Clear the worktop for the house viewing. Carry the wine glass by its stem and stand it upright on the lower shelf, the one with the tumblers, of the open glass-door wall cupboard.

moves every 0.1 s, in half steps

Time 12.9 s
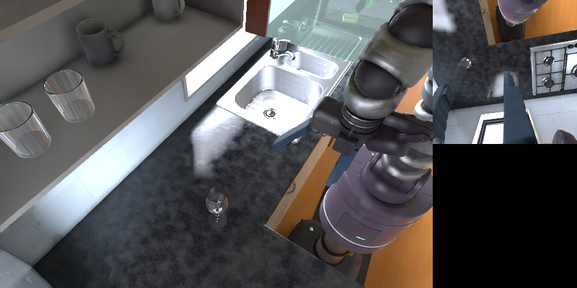C551 R561643338500600499581500442116e607571372

R504498501
R498506499
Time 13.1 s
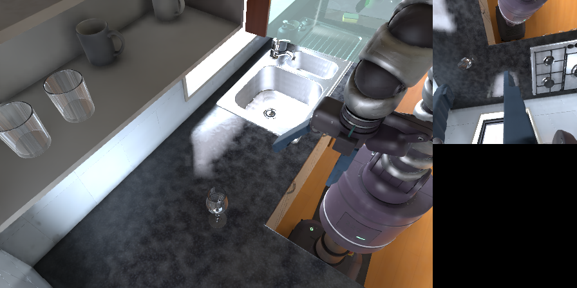C551 R561644338500600499581500442116e607571372

R486516495
R469534489500498500500
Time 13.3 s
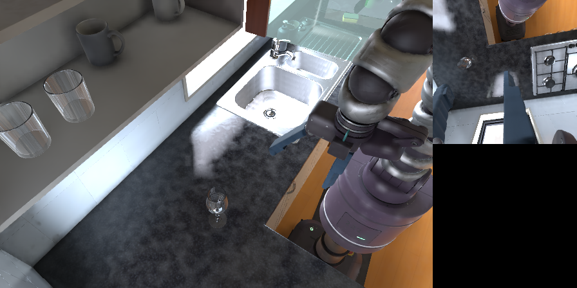C551 R558646338500600500582500442116e605572371

R454554483499496502500
R443570481499490502500
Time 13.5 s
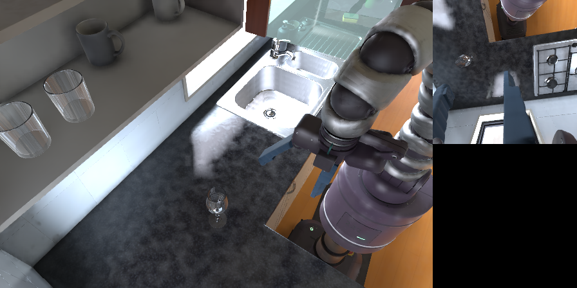C551 R552654335501600500583499444116e600574369

R442576482499484502500
R441580484501480503500
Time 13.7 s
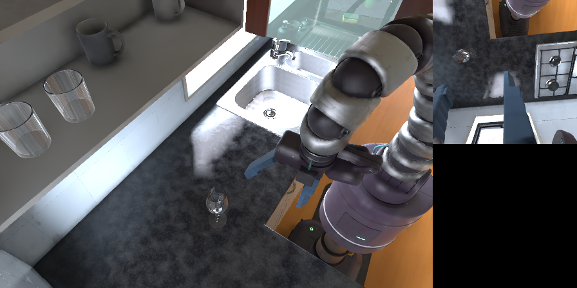C551 R546662333502600500586499450116e593578367

R446586487503478502500
R451584491510480500500
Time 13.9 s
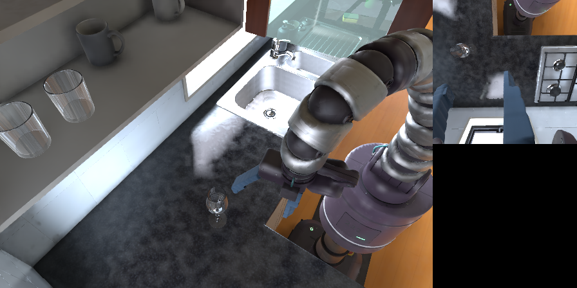C551 R539672332503600503590499457116e586582363

R459578496521482495494
R463576501527482492500
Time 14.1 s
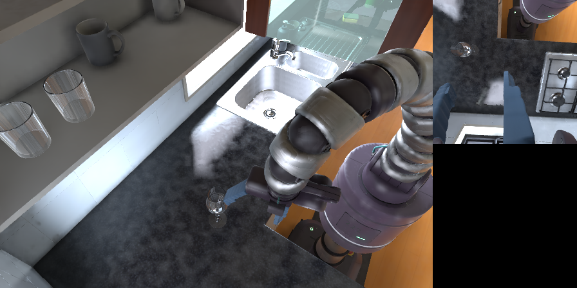C551 R535681332507599512593498463110e579588356

R466574504529482493490
R468570507529482496500
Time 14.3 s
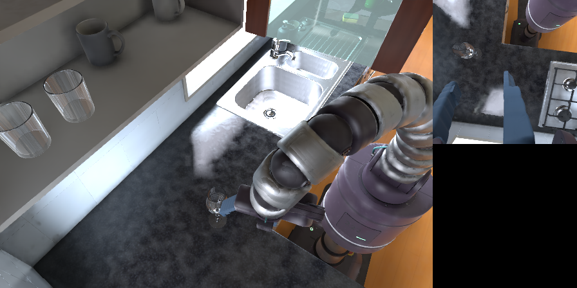C551 R531689333509597524595498469102e572594346

R471570507532482495491
R473572508532482495500
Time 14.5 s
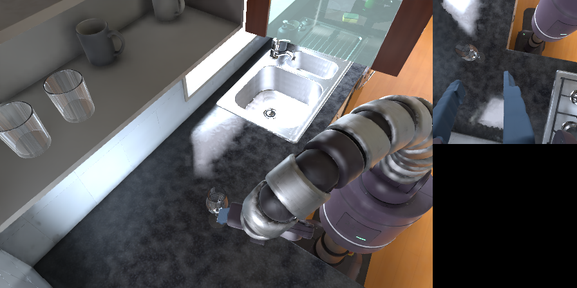C551 R528697333511593536597498475094e567601336

R470572509531482497490
R471570511531482497500
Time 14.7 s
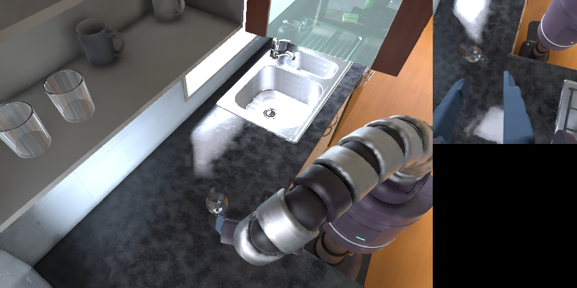C551 R524705335511588547598498481084e562610326

R471572514533480498490
R474572516532480500500
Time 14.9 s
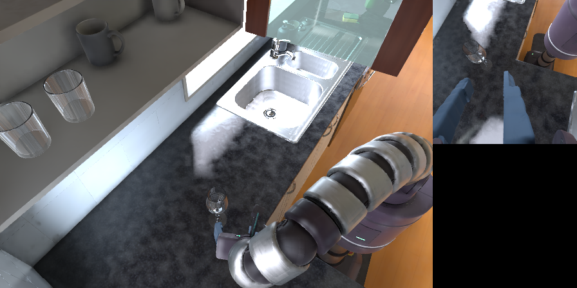C551 R521714336509581558599498488075e559620317

R476570518530482501490
R477572520532482502500
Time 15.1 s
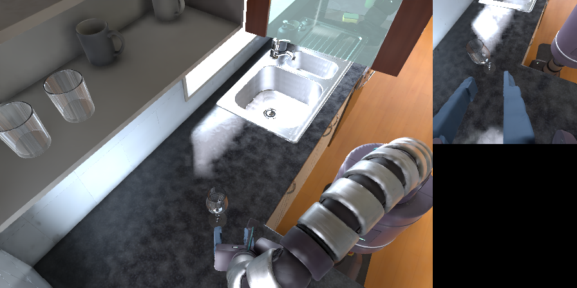C551 R518721338505573568600499493066e557629310

R475572519532480502491
R477572520532480502500
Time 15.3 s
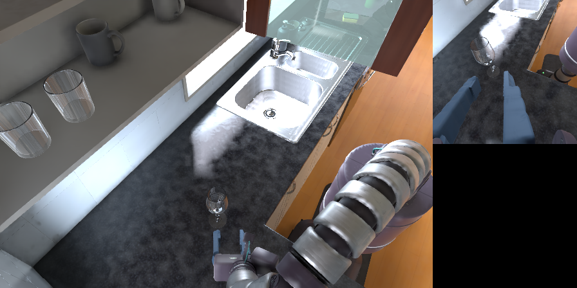C551 R515730340501564577600499500058e555641304

R478570521531480504495
R479570524531480504500
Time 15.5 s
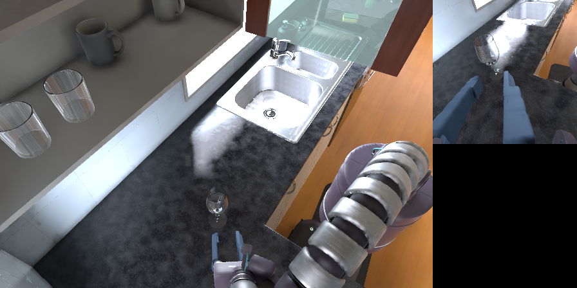C551 R513738343495554584600499506053e555653298

R481570528531480504500
R480568530532480507500
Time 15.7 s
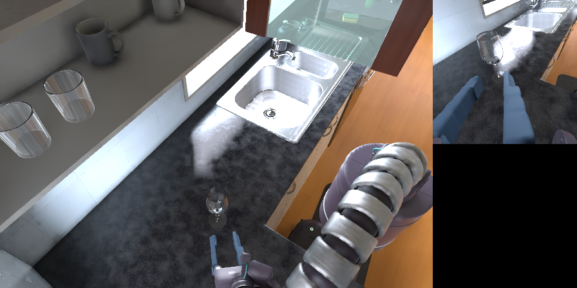C551 R511746346489543590599499513053e555666295

R480566533532482507500
R482564534525484505500
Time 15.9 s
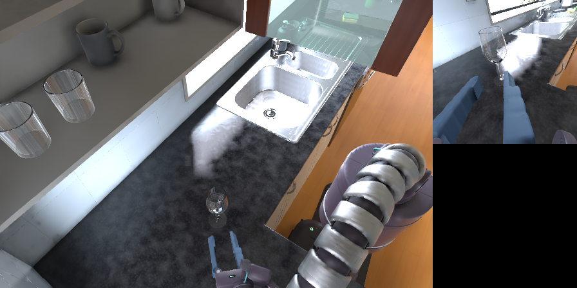C551 R509751349485534593599499517053e555680293

R482560536518488505500
R489546534511492505500
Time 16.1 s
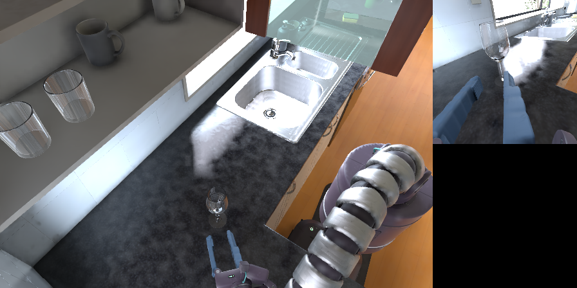C551 R507759354480525595598499521053e554691293

R495532525
R497516515
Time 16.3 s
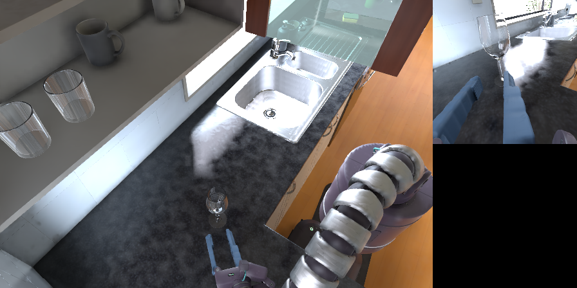C551 R506763356479524595598500522053e553696295

hold
R502498501500498500500
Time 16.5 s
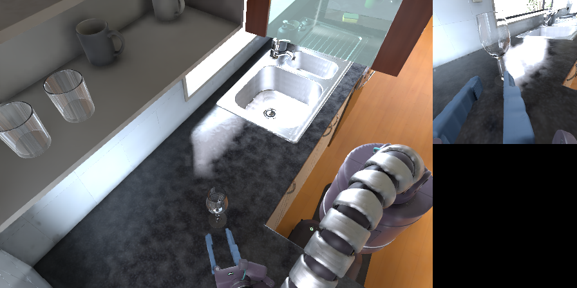C551 R506763357478524595598500522053e553696295

hold
hold
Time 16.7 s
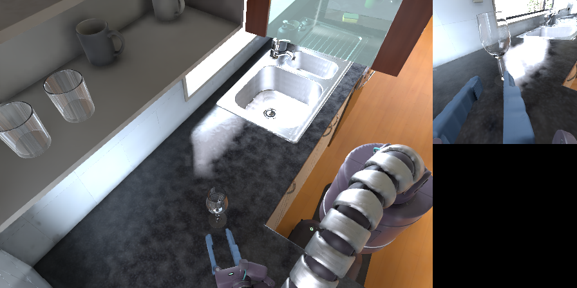C551 R506763356478524595597500523053e553696295

hold
hold
R504492501
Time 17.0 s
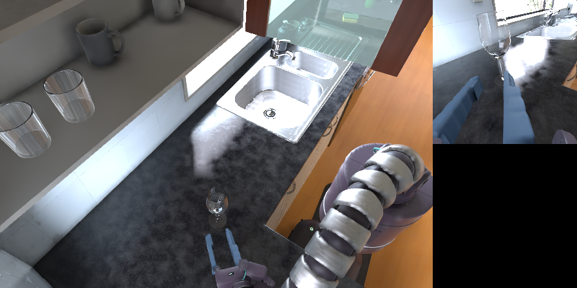C551 R506763356478524595597500523053e553696295

hold
hold
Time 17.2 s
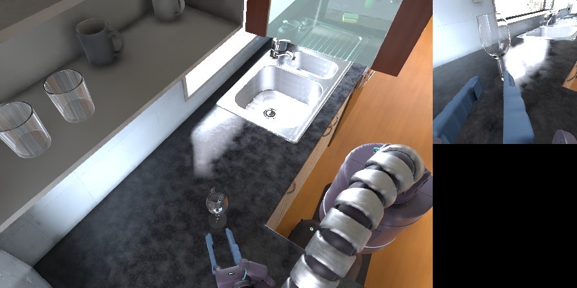C551 R506763356478524595597500523053e553695295

hold
R500500510
R499504523
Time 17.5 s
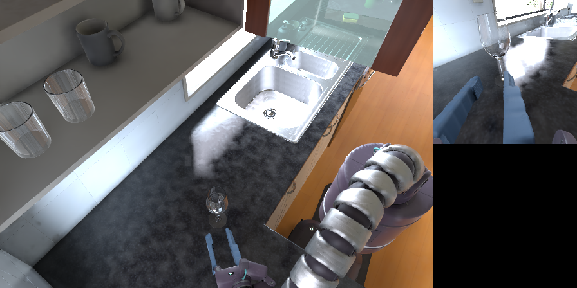C551 R506763357478524595597500523053e553696295

R494508537
R490512547
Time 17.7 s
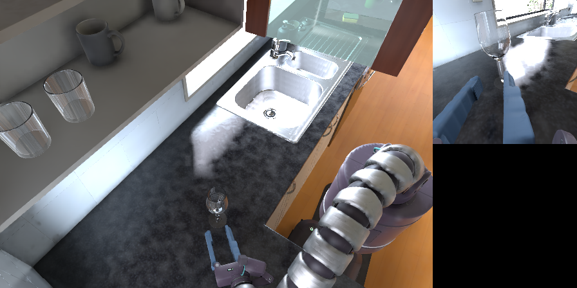C551 R505764361478524595597500523053e552696297

R488514557
R486514560499500502485
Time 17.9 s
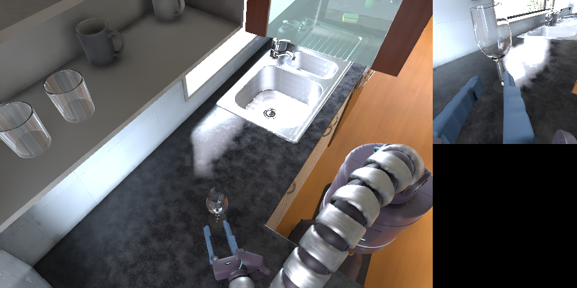C551 R503766367478524595597500523053e549697301

R487512559
R487508551498500499476
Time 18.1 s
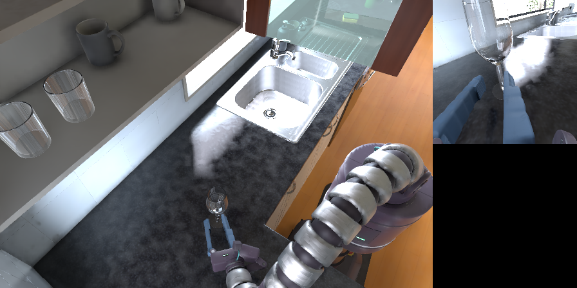C551 R501768374478524595598500522040e546698305

R488504543
R490502537499498502497
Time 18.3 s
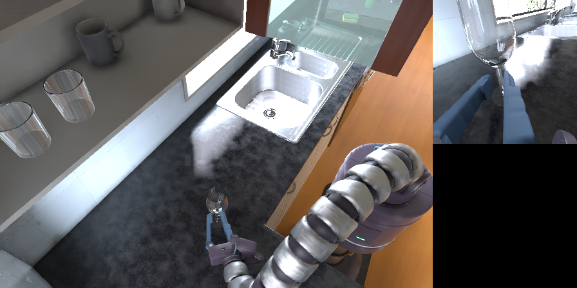C551 R500768378479524595598500522028e544698308

R494500527
R497498519500500500500
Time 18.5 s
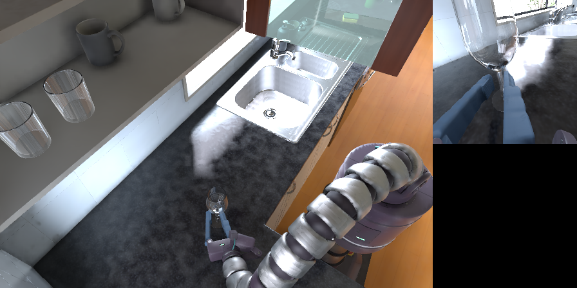C551 R498769382478524594597500523026e543698310

hold
hold
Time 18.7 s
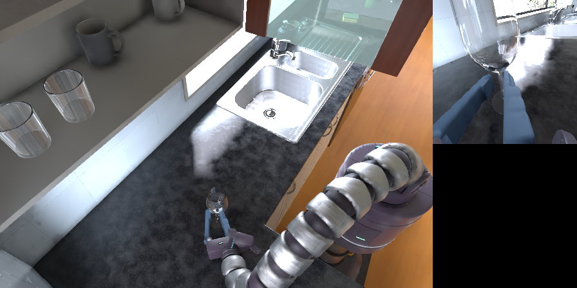C551 R498769383478524595597500522026e542698311

R504496501500500500474
hold
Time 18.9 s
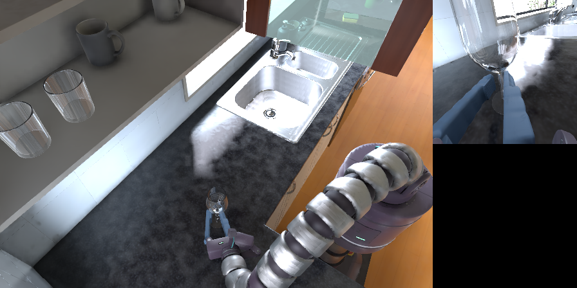C551 R498769383478524595597500522016e542698311

hold
hold
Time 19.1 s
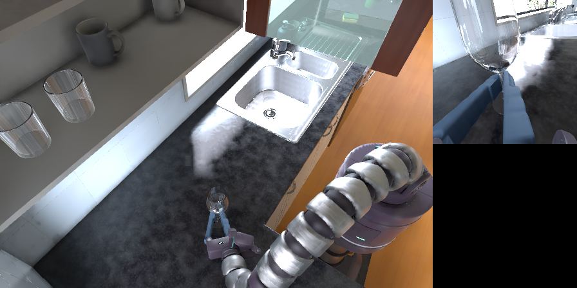C551 R498769383478524595597500522006e542698311

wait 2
R502488501
R502478501
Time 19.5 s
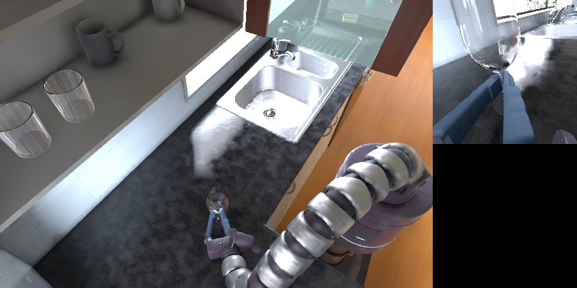C551 R498768383478524595597500523006e543697311

R503464502
R503458499
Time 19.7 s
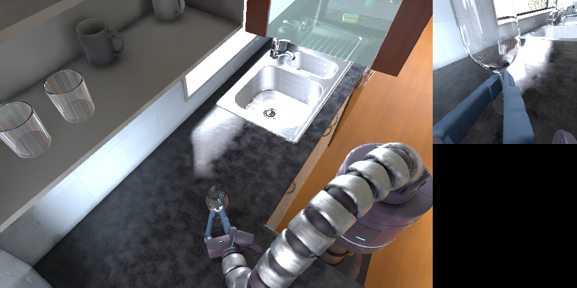C551 R498765383478524594597500523006e543694311

R501462498
R501474498
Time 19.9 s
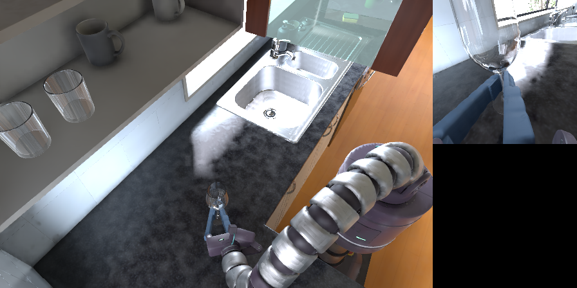C551 R498761383478525594597500523006e543690311

R503486499
hold
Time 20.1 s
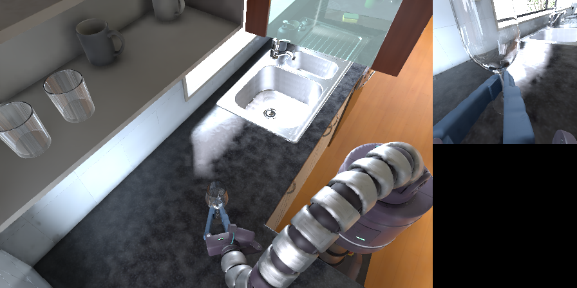C551 R498760383478525594597500522006e543689311

R503496502
R503496502
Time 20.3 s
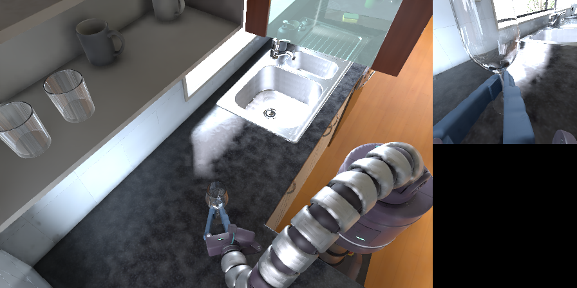C551 R498760383478524595597500522006e543689311

hold
hold
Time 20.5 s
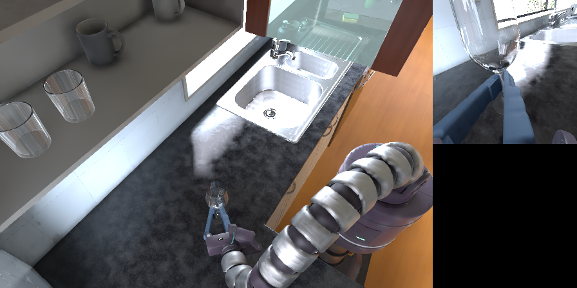C551 R498760383478524595597500522006e543689311

R503480499
R502462501
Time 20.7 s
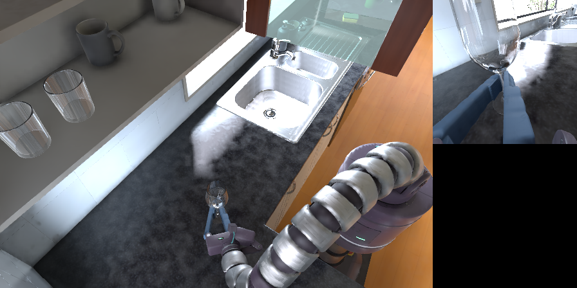C551 R498759383478524594597500523006e543688311

R503438502
R502418504
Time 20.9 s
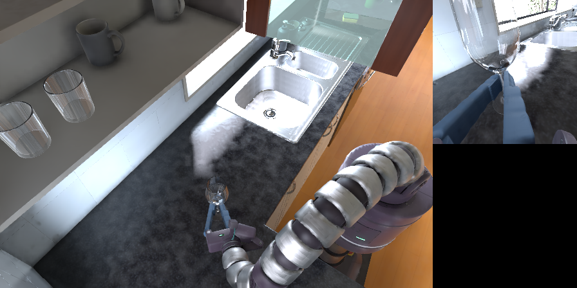C551 R498751383477525594597500523006e544682311

R499402502
R499392502
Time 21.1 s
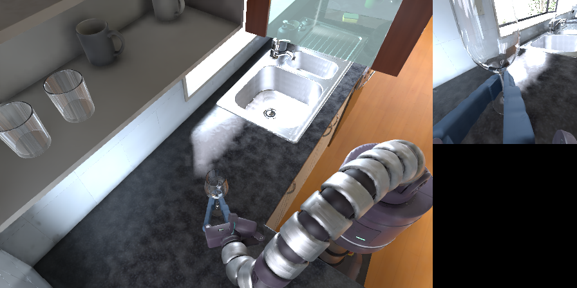C551 R498740383477525594597500523006e545672312

R501388503
R501388503
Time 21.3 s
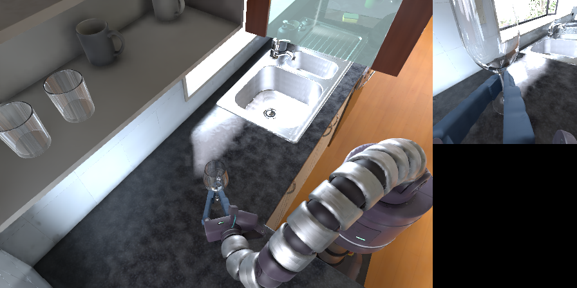C551 R498729384477526594597500523006e547662314

R499390502
R499388502
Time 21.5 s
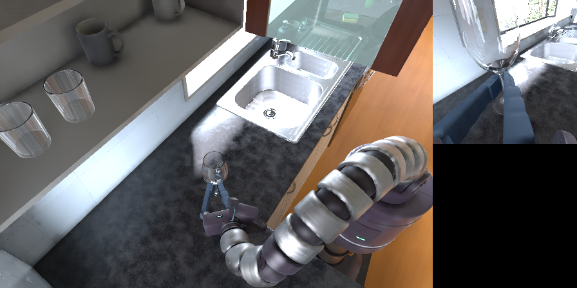C551 R497717384478526594597500523006e549652315

R502388501
R500388500
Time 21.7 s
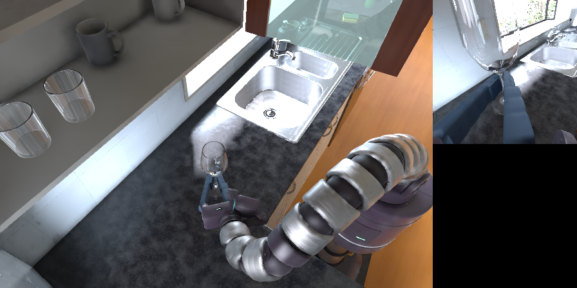C551 R497705384478526594597500523006e552643317

R500392500
R500390500503498502500
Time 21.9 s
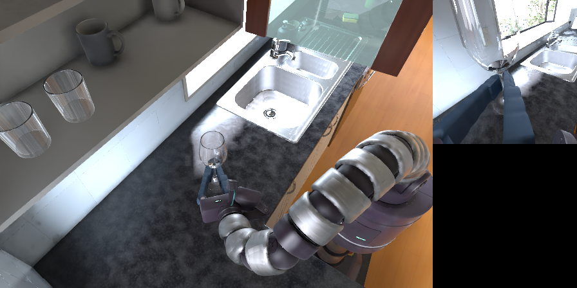C551 R497694384478526594597500523006e555635318

R503390499504496501500
R503390499503494499500
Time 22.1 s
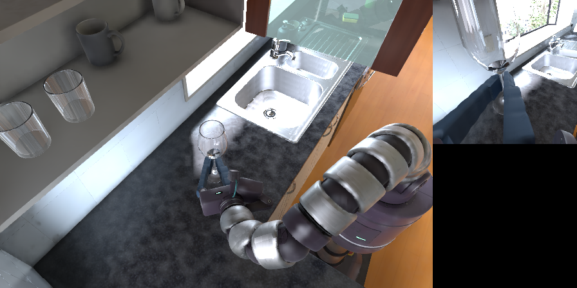C551 R497685384476525594597500525006e559627320

R501390498502490501500
R499390497502488501500
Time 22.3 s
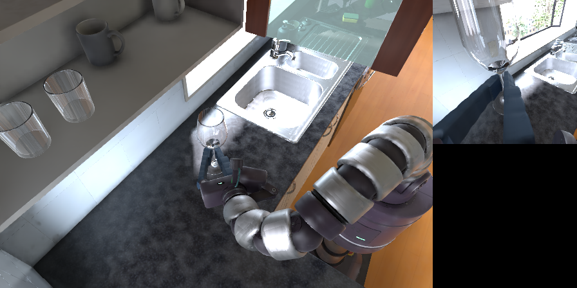C551 R496671383471525592595500530006e564619322

R499390497502488501500
R499390497502486501500
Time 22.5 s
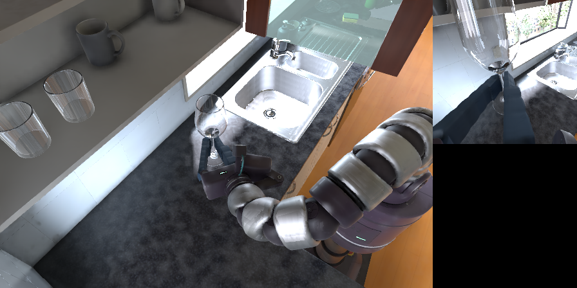C551 R496659383467525591594500535006e570612325

R501392498502486501500
R499390497502486501500
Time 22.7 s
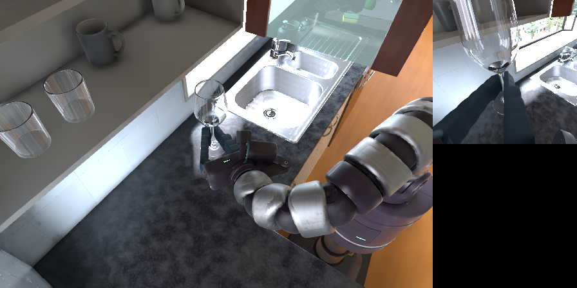C551 R496648383462525589592500540006e575605327

R497388498502484501500
R496392499502484501500
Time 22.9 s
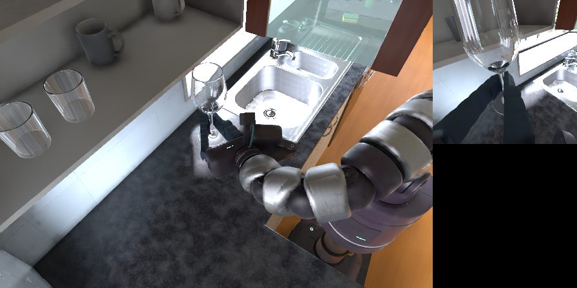C551 R495636383456525586589499545006e581599331

R494390501501484503500
R488394504501484503500
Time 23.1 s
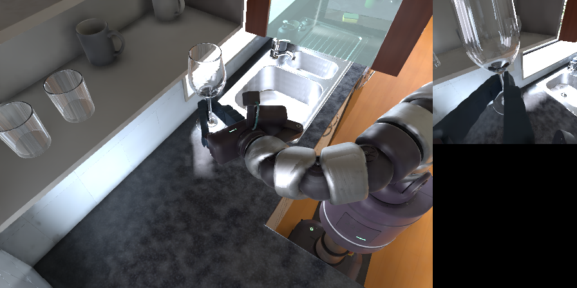C551 R494625383452526584587500550006e585593334

R478396514503484502500
R469402527503484502500
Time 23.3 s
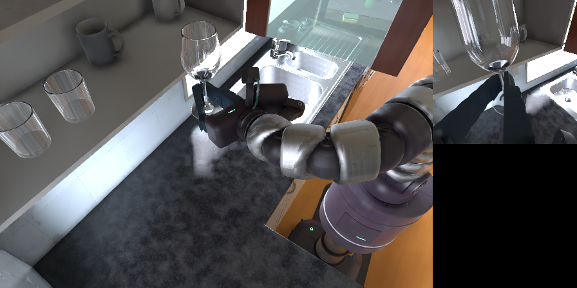C551 R491616384448526582584499554006e587589338

R457432546502484504500
R445458564502484504500
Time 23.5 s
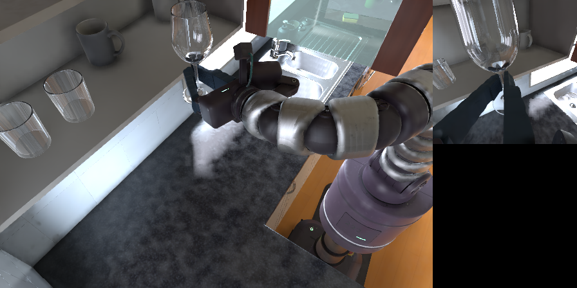C551 R485607390443525578581500559006e587586343

R438480569501486503500
R442492567501488503500
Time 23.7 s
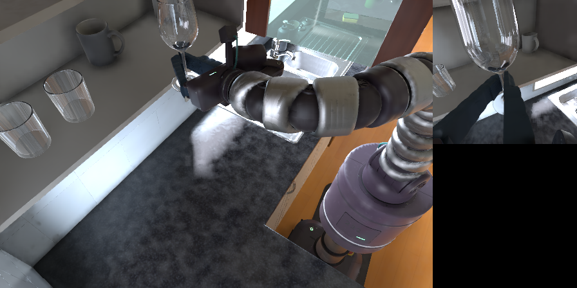C551 R478606398440526576579500562006e583585350

R446498565
R451500561501492503500
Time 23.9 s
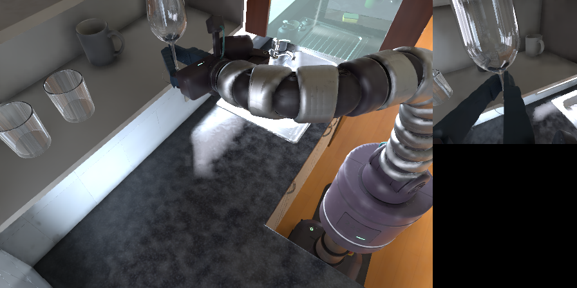C551 R472606405439525575577500563006e579586355

R455500556
R459498557
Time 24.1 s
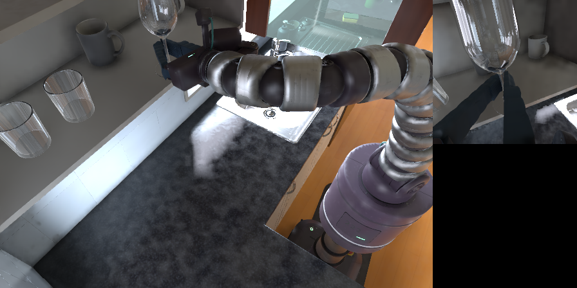C551 R468606410438526574577500564006e575587359

R460498552
R462500549
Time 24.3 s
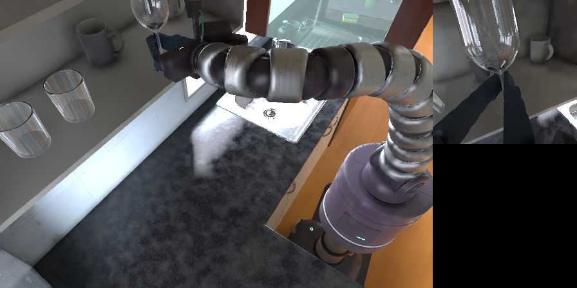C551 R462606417438526574576500564006e571588363

R464506546
R470506540
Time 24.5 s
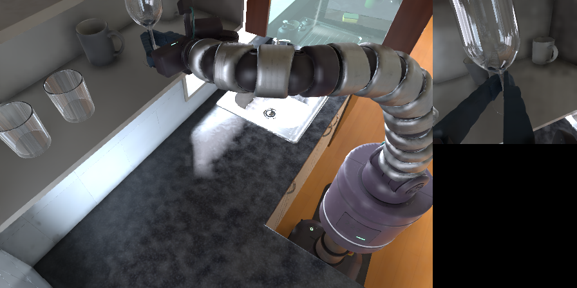C551 R458607422438525574576500564006e567590365

R479504531
R485502522
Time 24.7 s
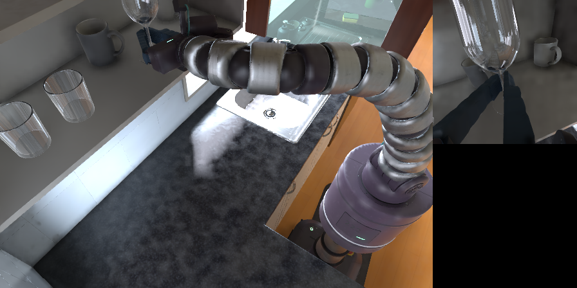C551 R455607425437525574576500565006e564591367

R495502511
R502500504
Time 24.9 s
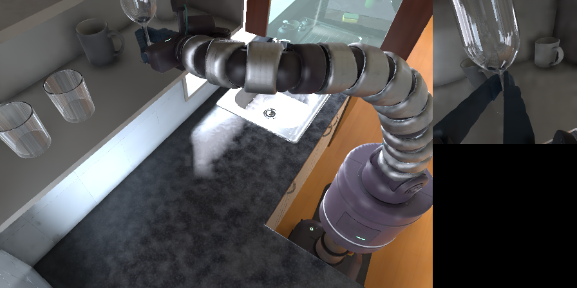C551 R454607425437524574576500565006e563592368

hold
hold
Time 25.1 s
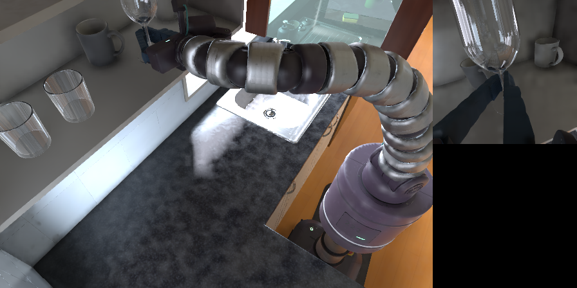C551 R454607425437524574576500565006e564592368

hold
hold
R504498501
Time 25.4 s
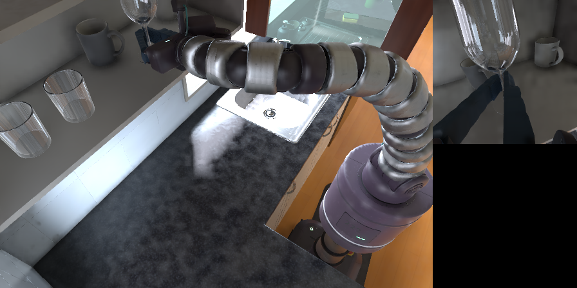C551 R454608425437524574576500565006e563592368

hold
hold
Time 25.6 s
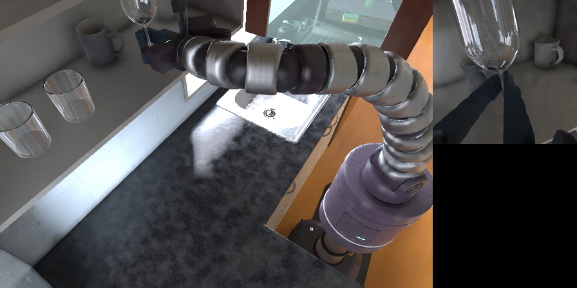C551 R454608425437524574576500565006e563592368

hold
R506498499
R506504499
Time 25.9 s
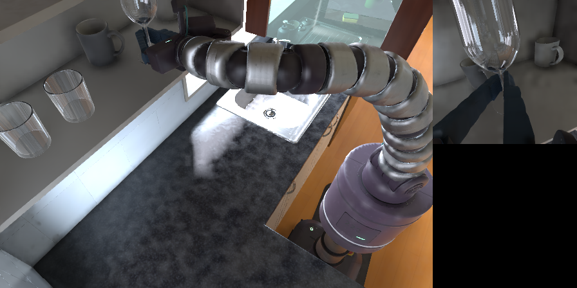C551 R454608425437524574576500565006e564592368

R504508501
R503506502
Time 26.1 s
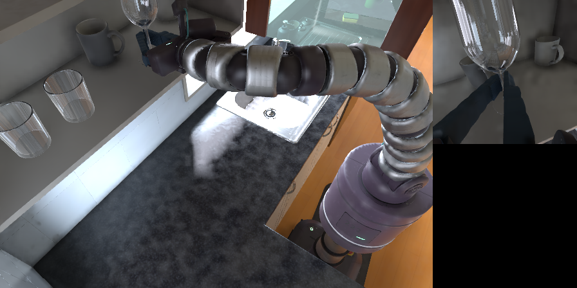C551 R454609425437524574576500565006e564592368

R503506502
R504506501
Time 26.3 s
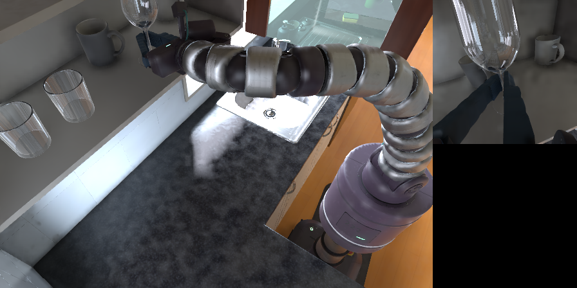C551 R454611425437524574576500565006e564592368

R504508501
R506508502
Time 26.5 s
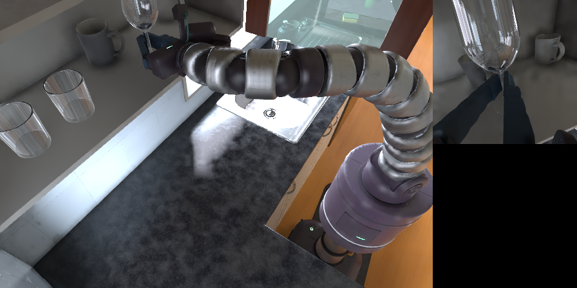C551 R454612425437524574576500565006e564593368

R506508502
R504508501
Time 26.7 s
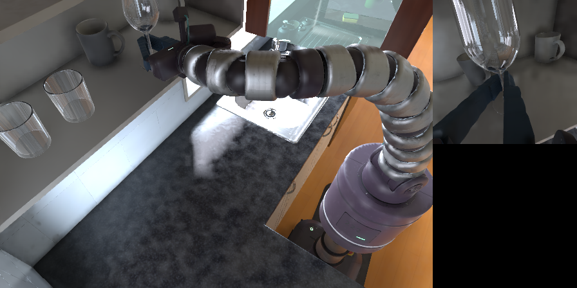C551 R454613425437524574576500565006e564593368

R503508499
R504496501
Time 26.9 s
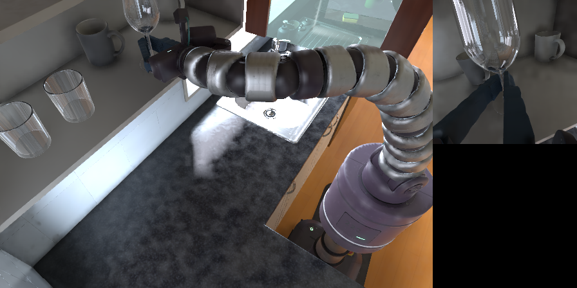C551 R455614425437524574576501565006e564593369

hold
hold
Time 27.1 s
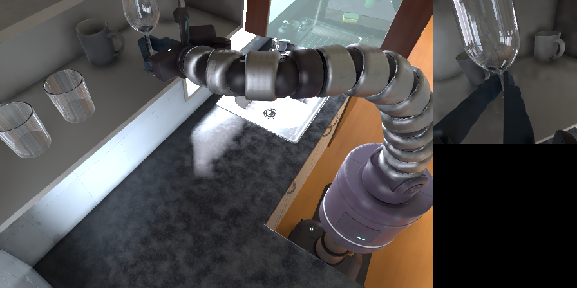C551 R454613426437525574576500565006e564593369

hold
hold
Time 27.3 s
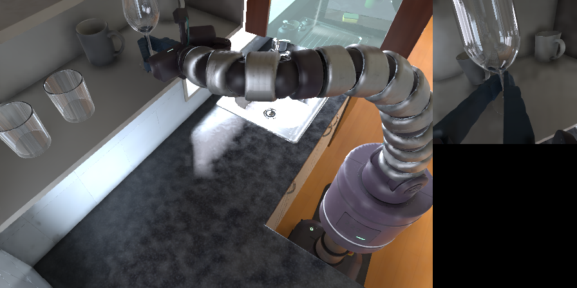C551 R454614426437524574576500565006e564593369

hold
R504496501500500500530
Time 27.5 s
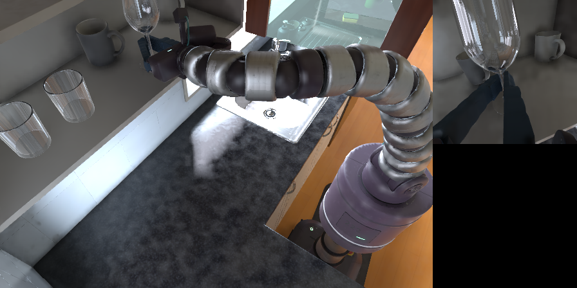C551 R454614426437524574576500565006e564593369

R503496499
hold
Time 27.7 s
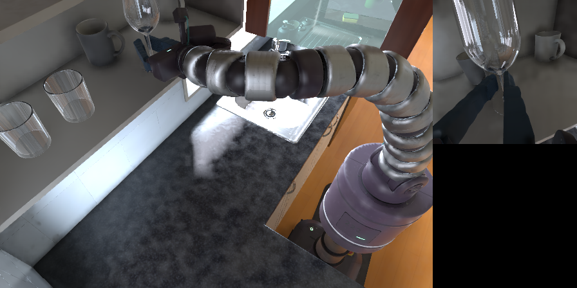C551 R454613425437524574576500565025e564593368

hold
hold
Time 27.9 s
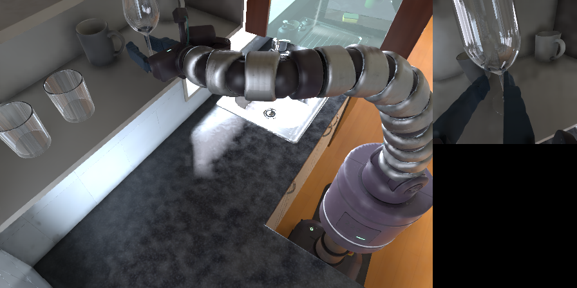C551 R454613425437524574576500565036e563593368

R512498496
R523496491
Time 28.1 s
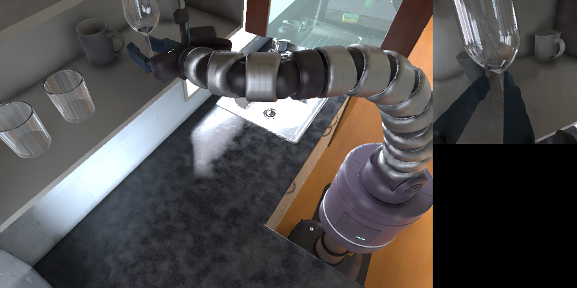C551 R455614425437524574576500565036e564593368

R533494484
R538492475500500500500
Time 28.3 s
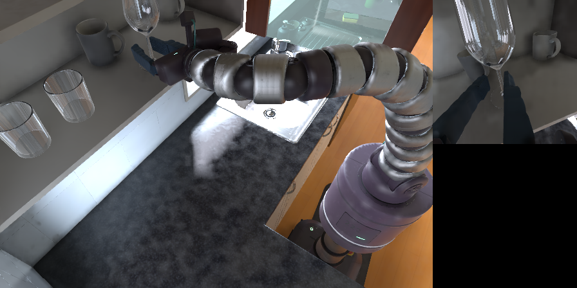C551 R459613422436524574576500565036e567591367

R545492463
R550496452
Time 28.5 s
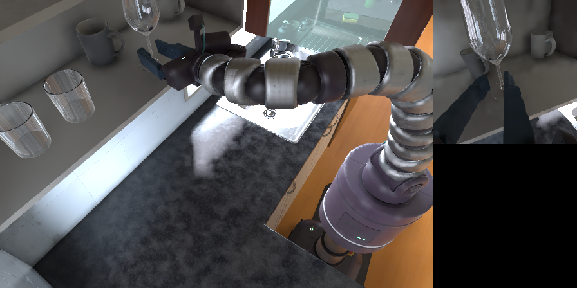C551 R463613418436523573575500566036e572590365

R559492438
R568492428
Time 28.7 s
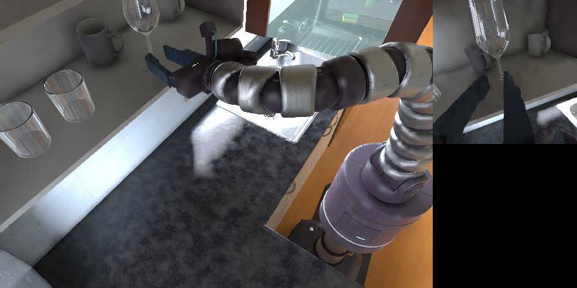C551 R470613411436523573575500566036e577588361

R569492426
R563492429
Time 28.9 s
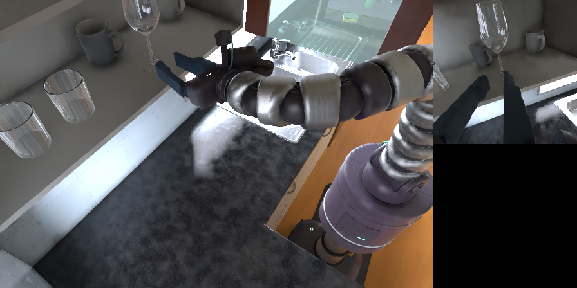C551 R477612402435523573575500566036e584586356

R550494447
R535494463
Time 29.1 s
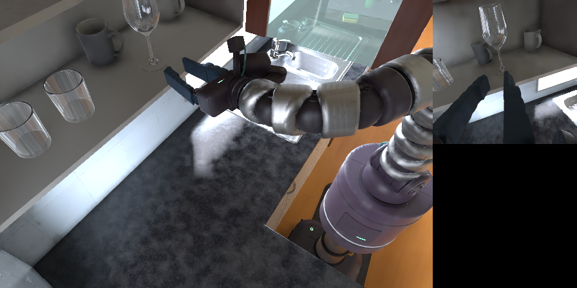C551 R482612397436523573575500566036e589585353

R519496479
R510496490
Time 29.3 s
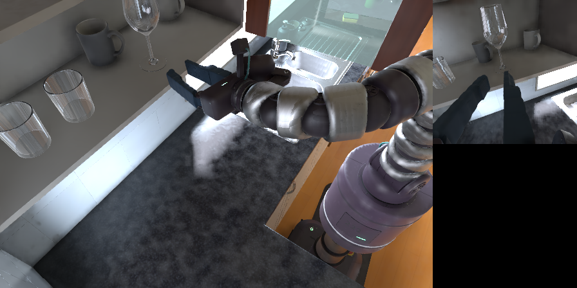C551 R483612395436524573575500566036e590585351

R506498499
hold
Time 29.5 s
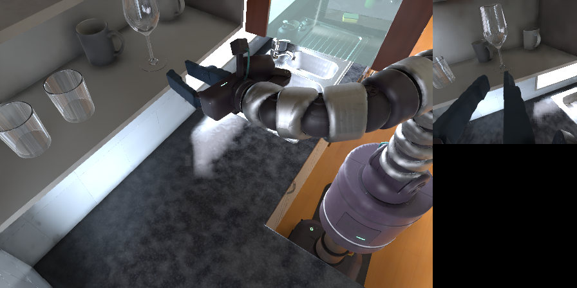C551 R483612395437524573576500565036e590585351

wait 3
R506496502
hold
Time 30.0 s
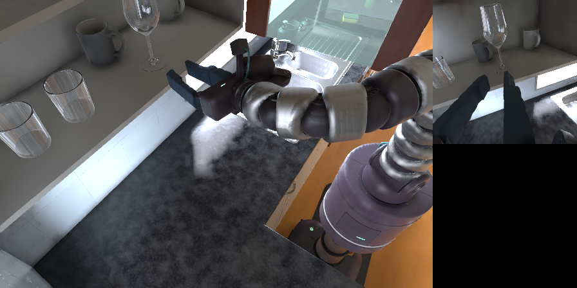C551 R483612395437524573576500565036e590585351

hold
R504496501
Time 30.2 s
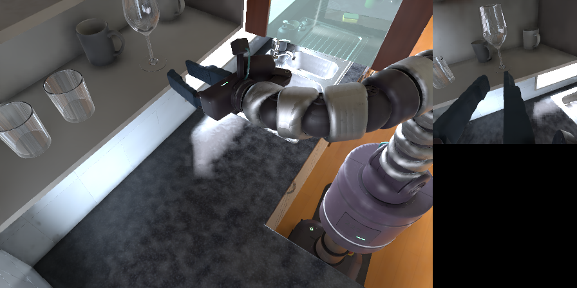C551 R483612395437524573576500565036e590585351

hold
hold
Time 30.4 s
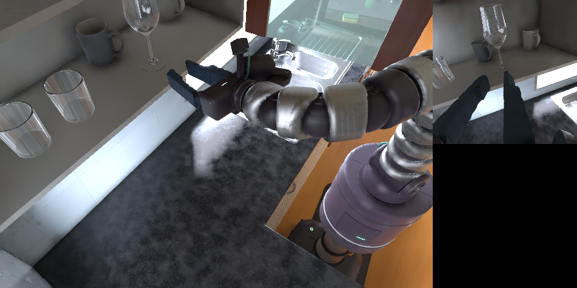C551 R483612395437524574576500565036e590585351

hold
hold
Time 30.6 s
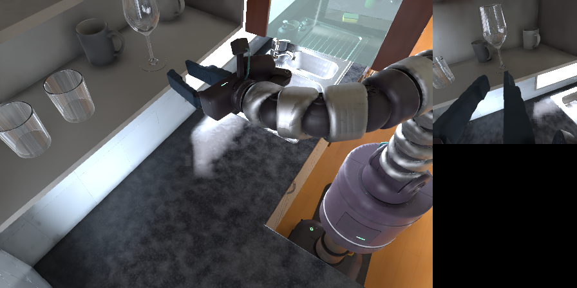C551 R483612395437524574576500565036e590585351

hold
hold
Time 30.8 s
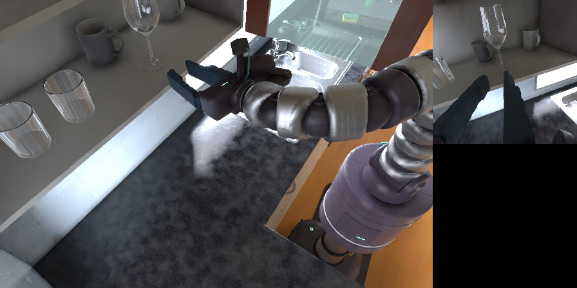C551 R483612395437524574576500565036e590585351

done
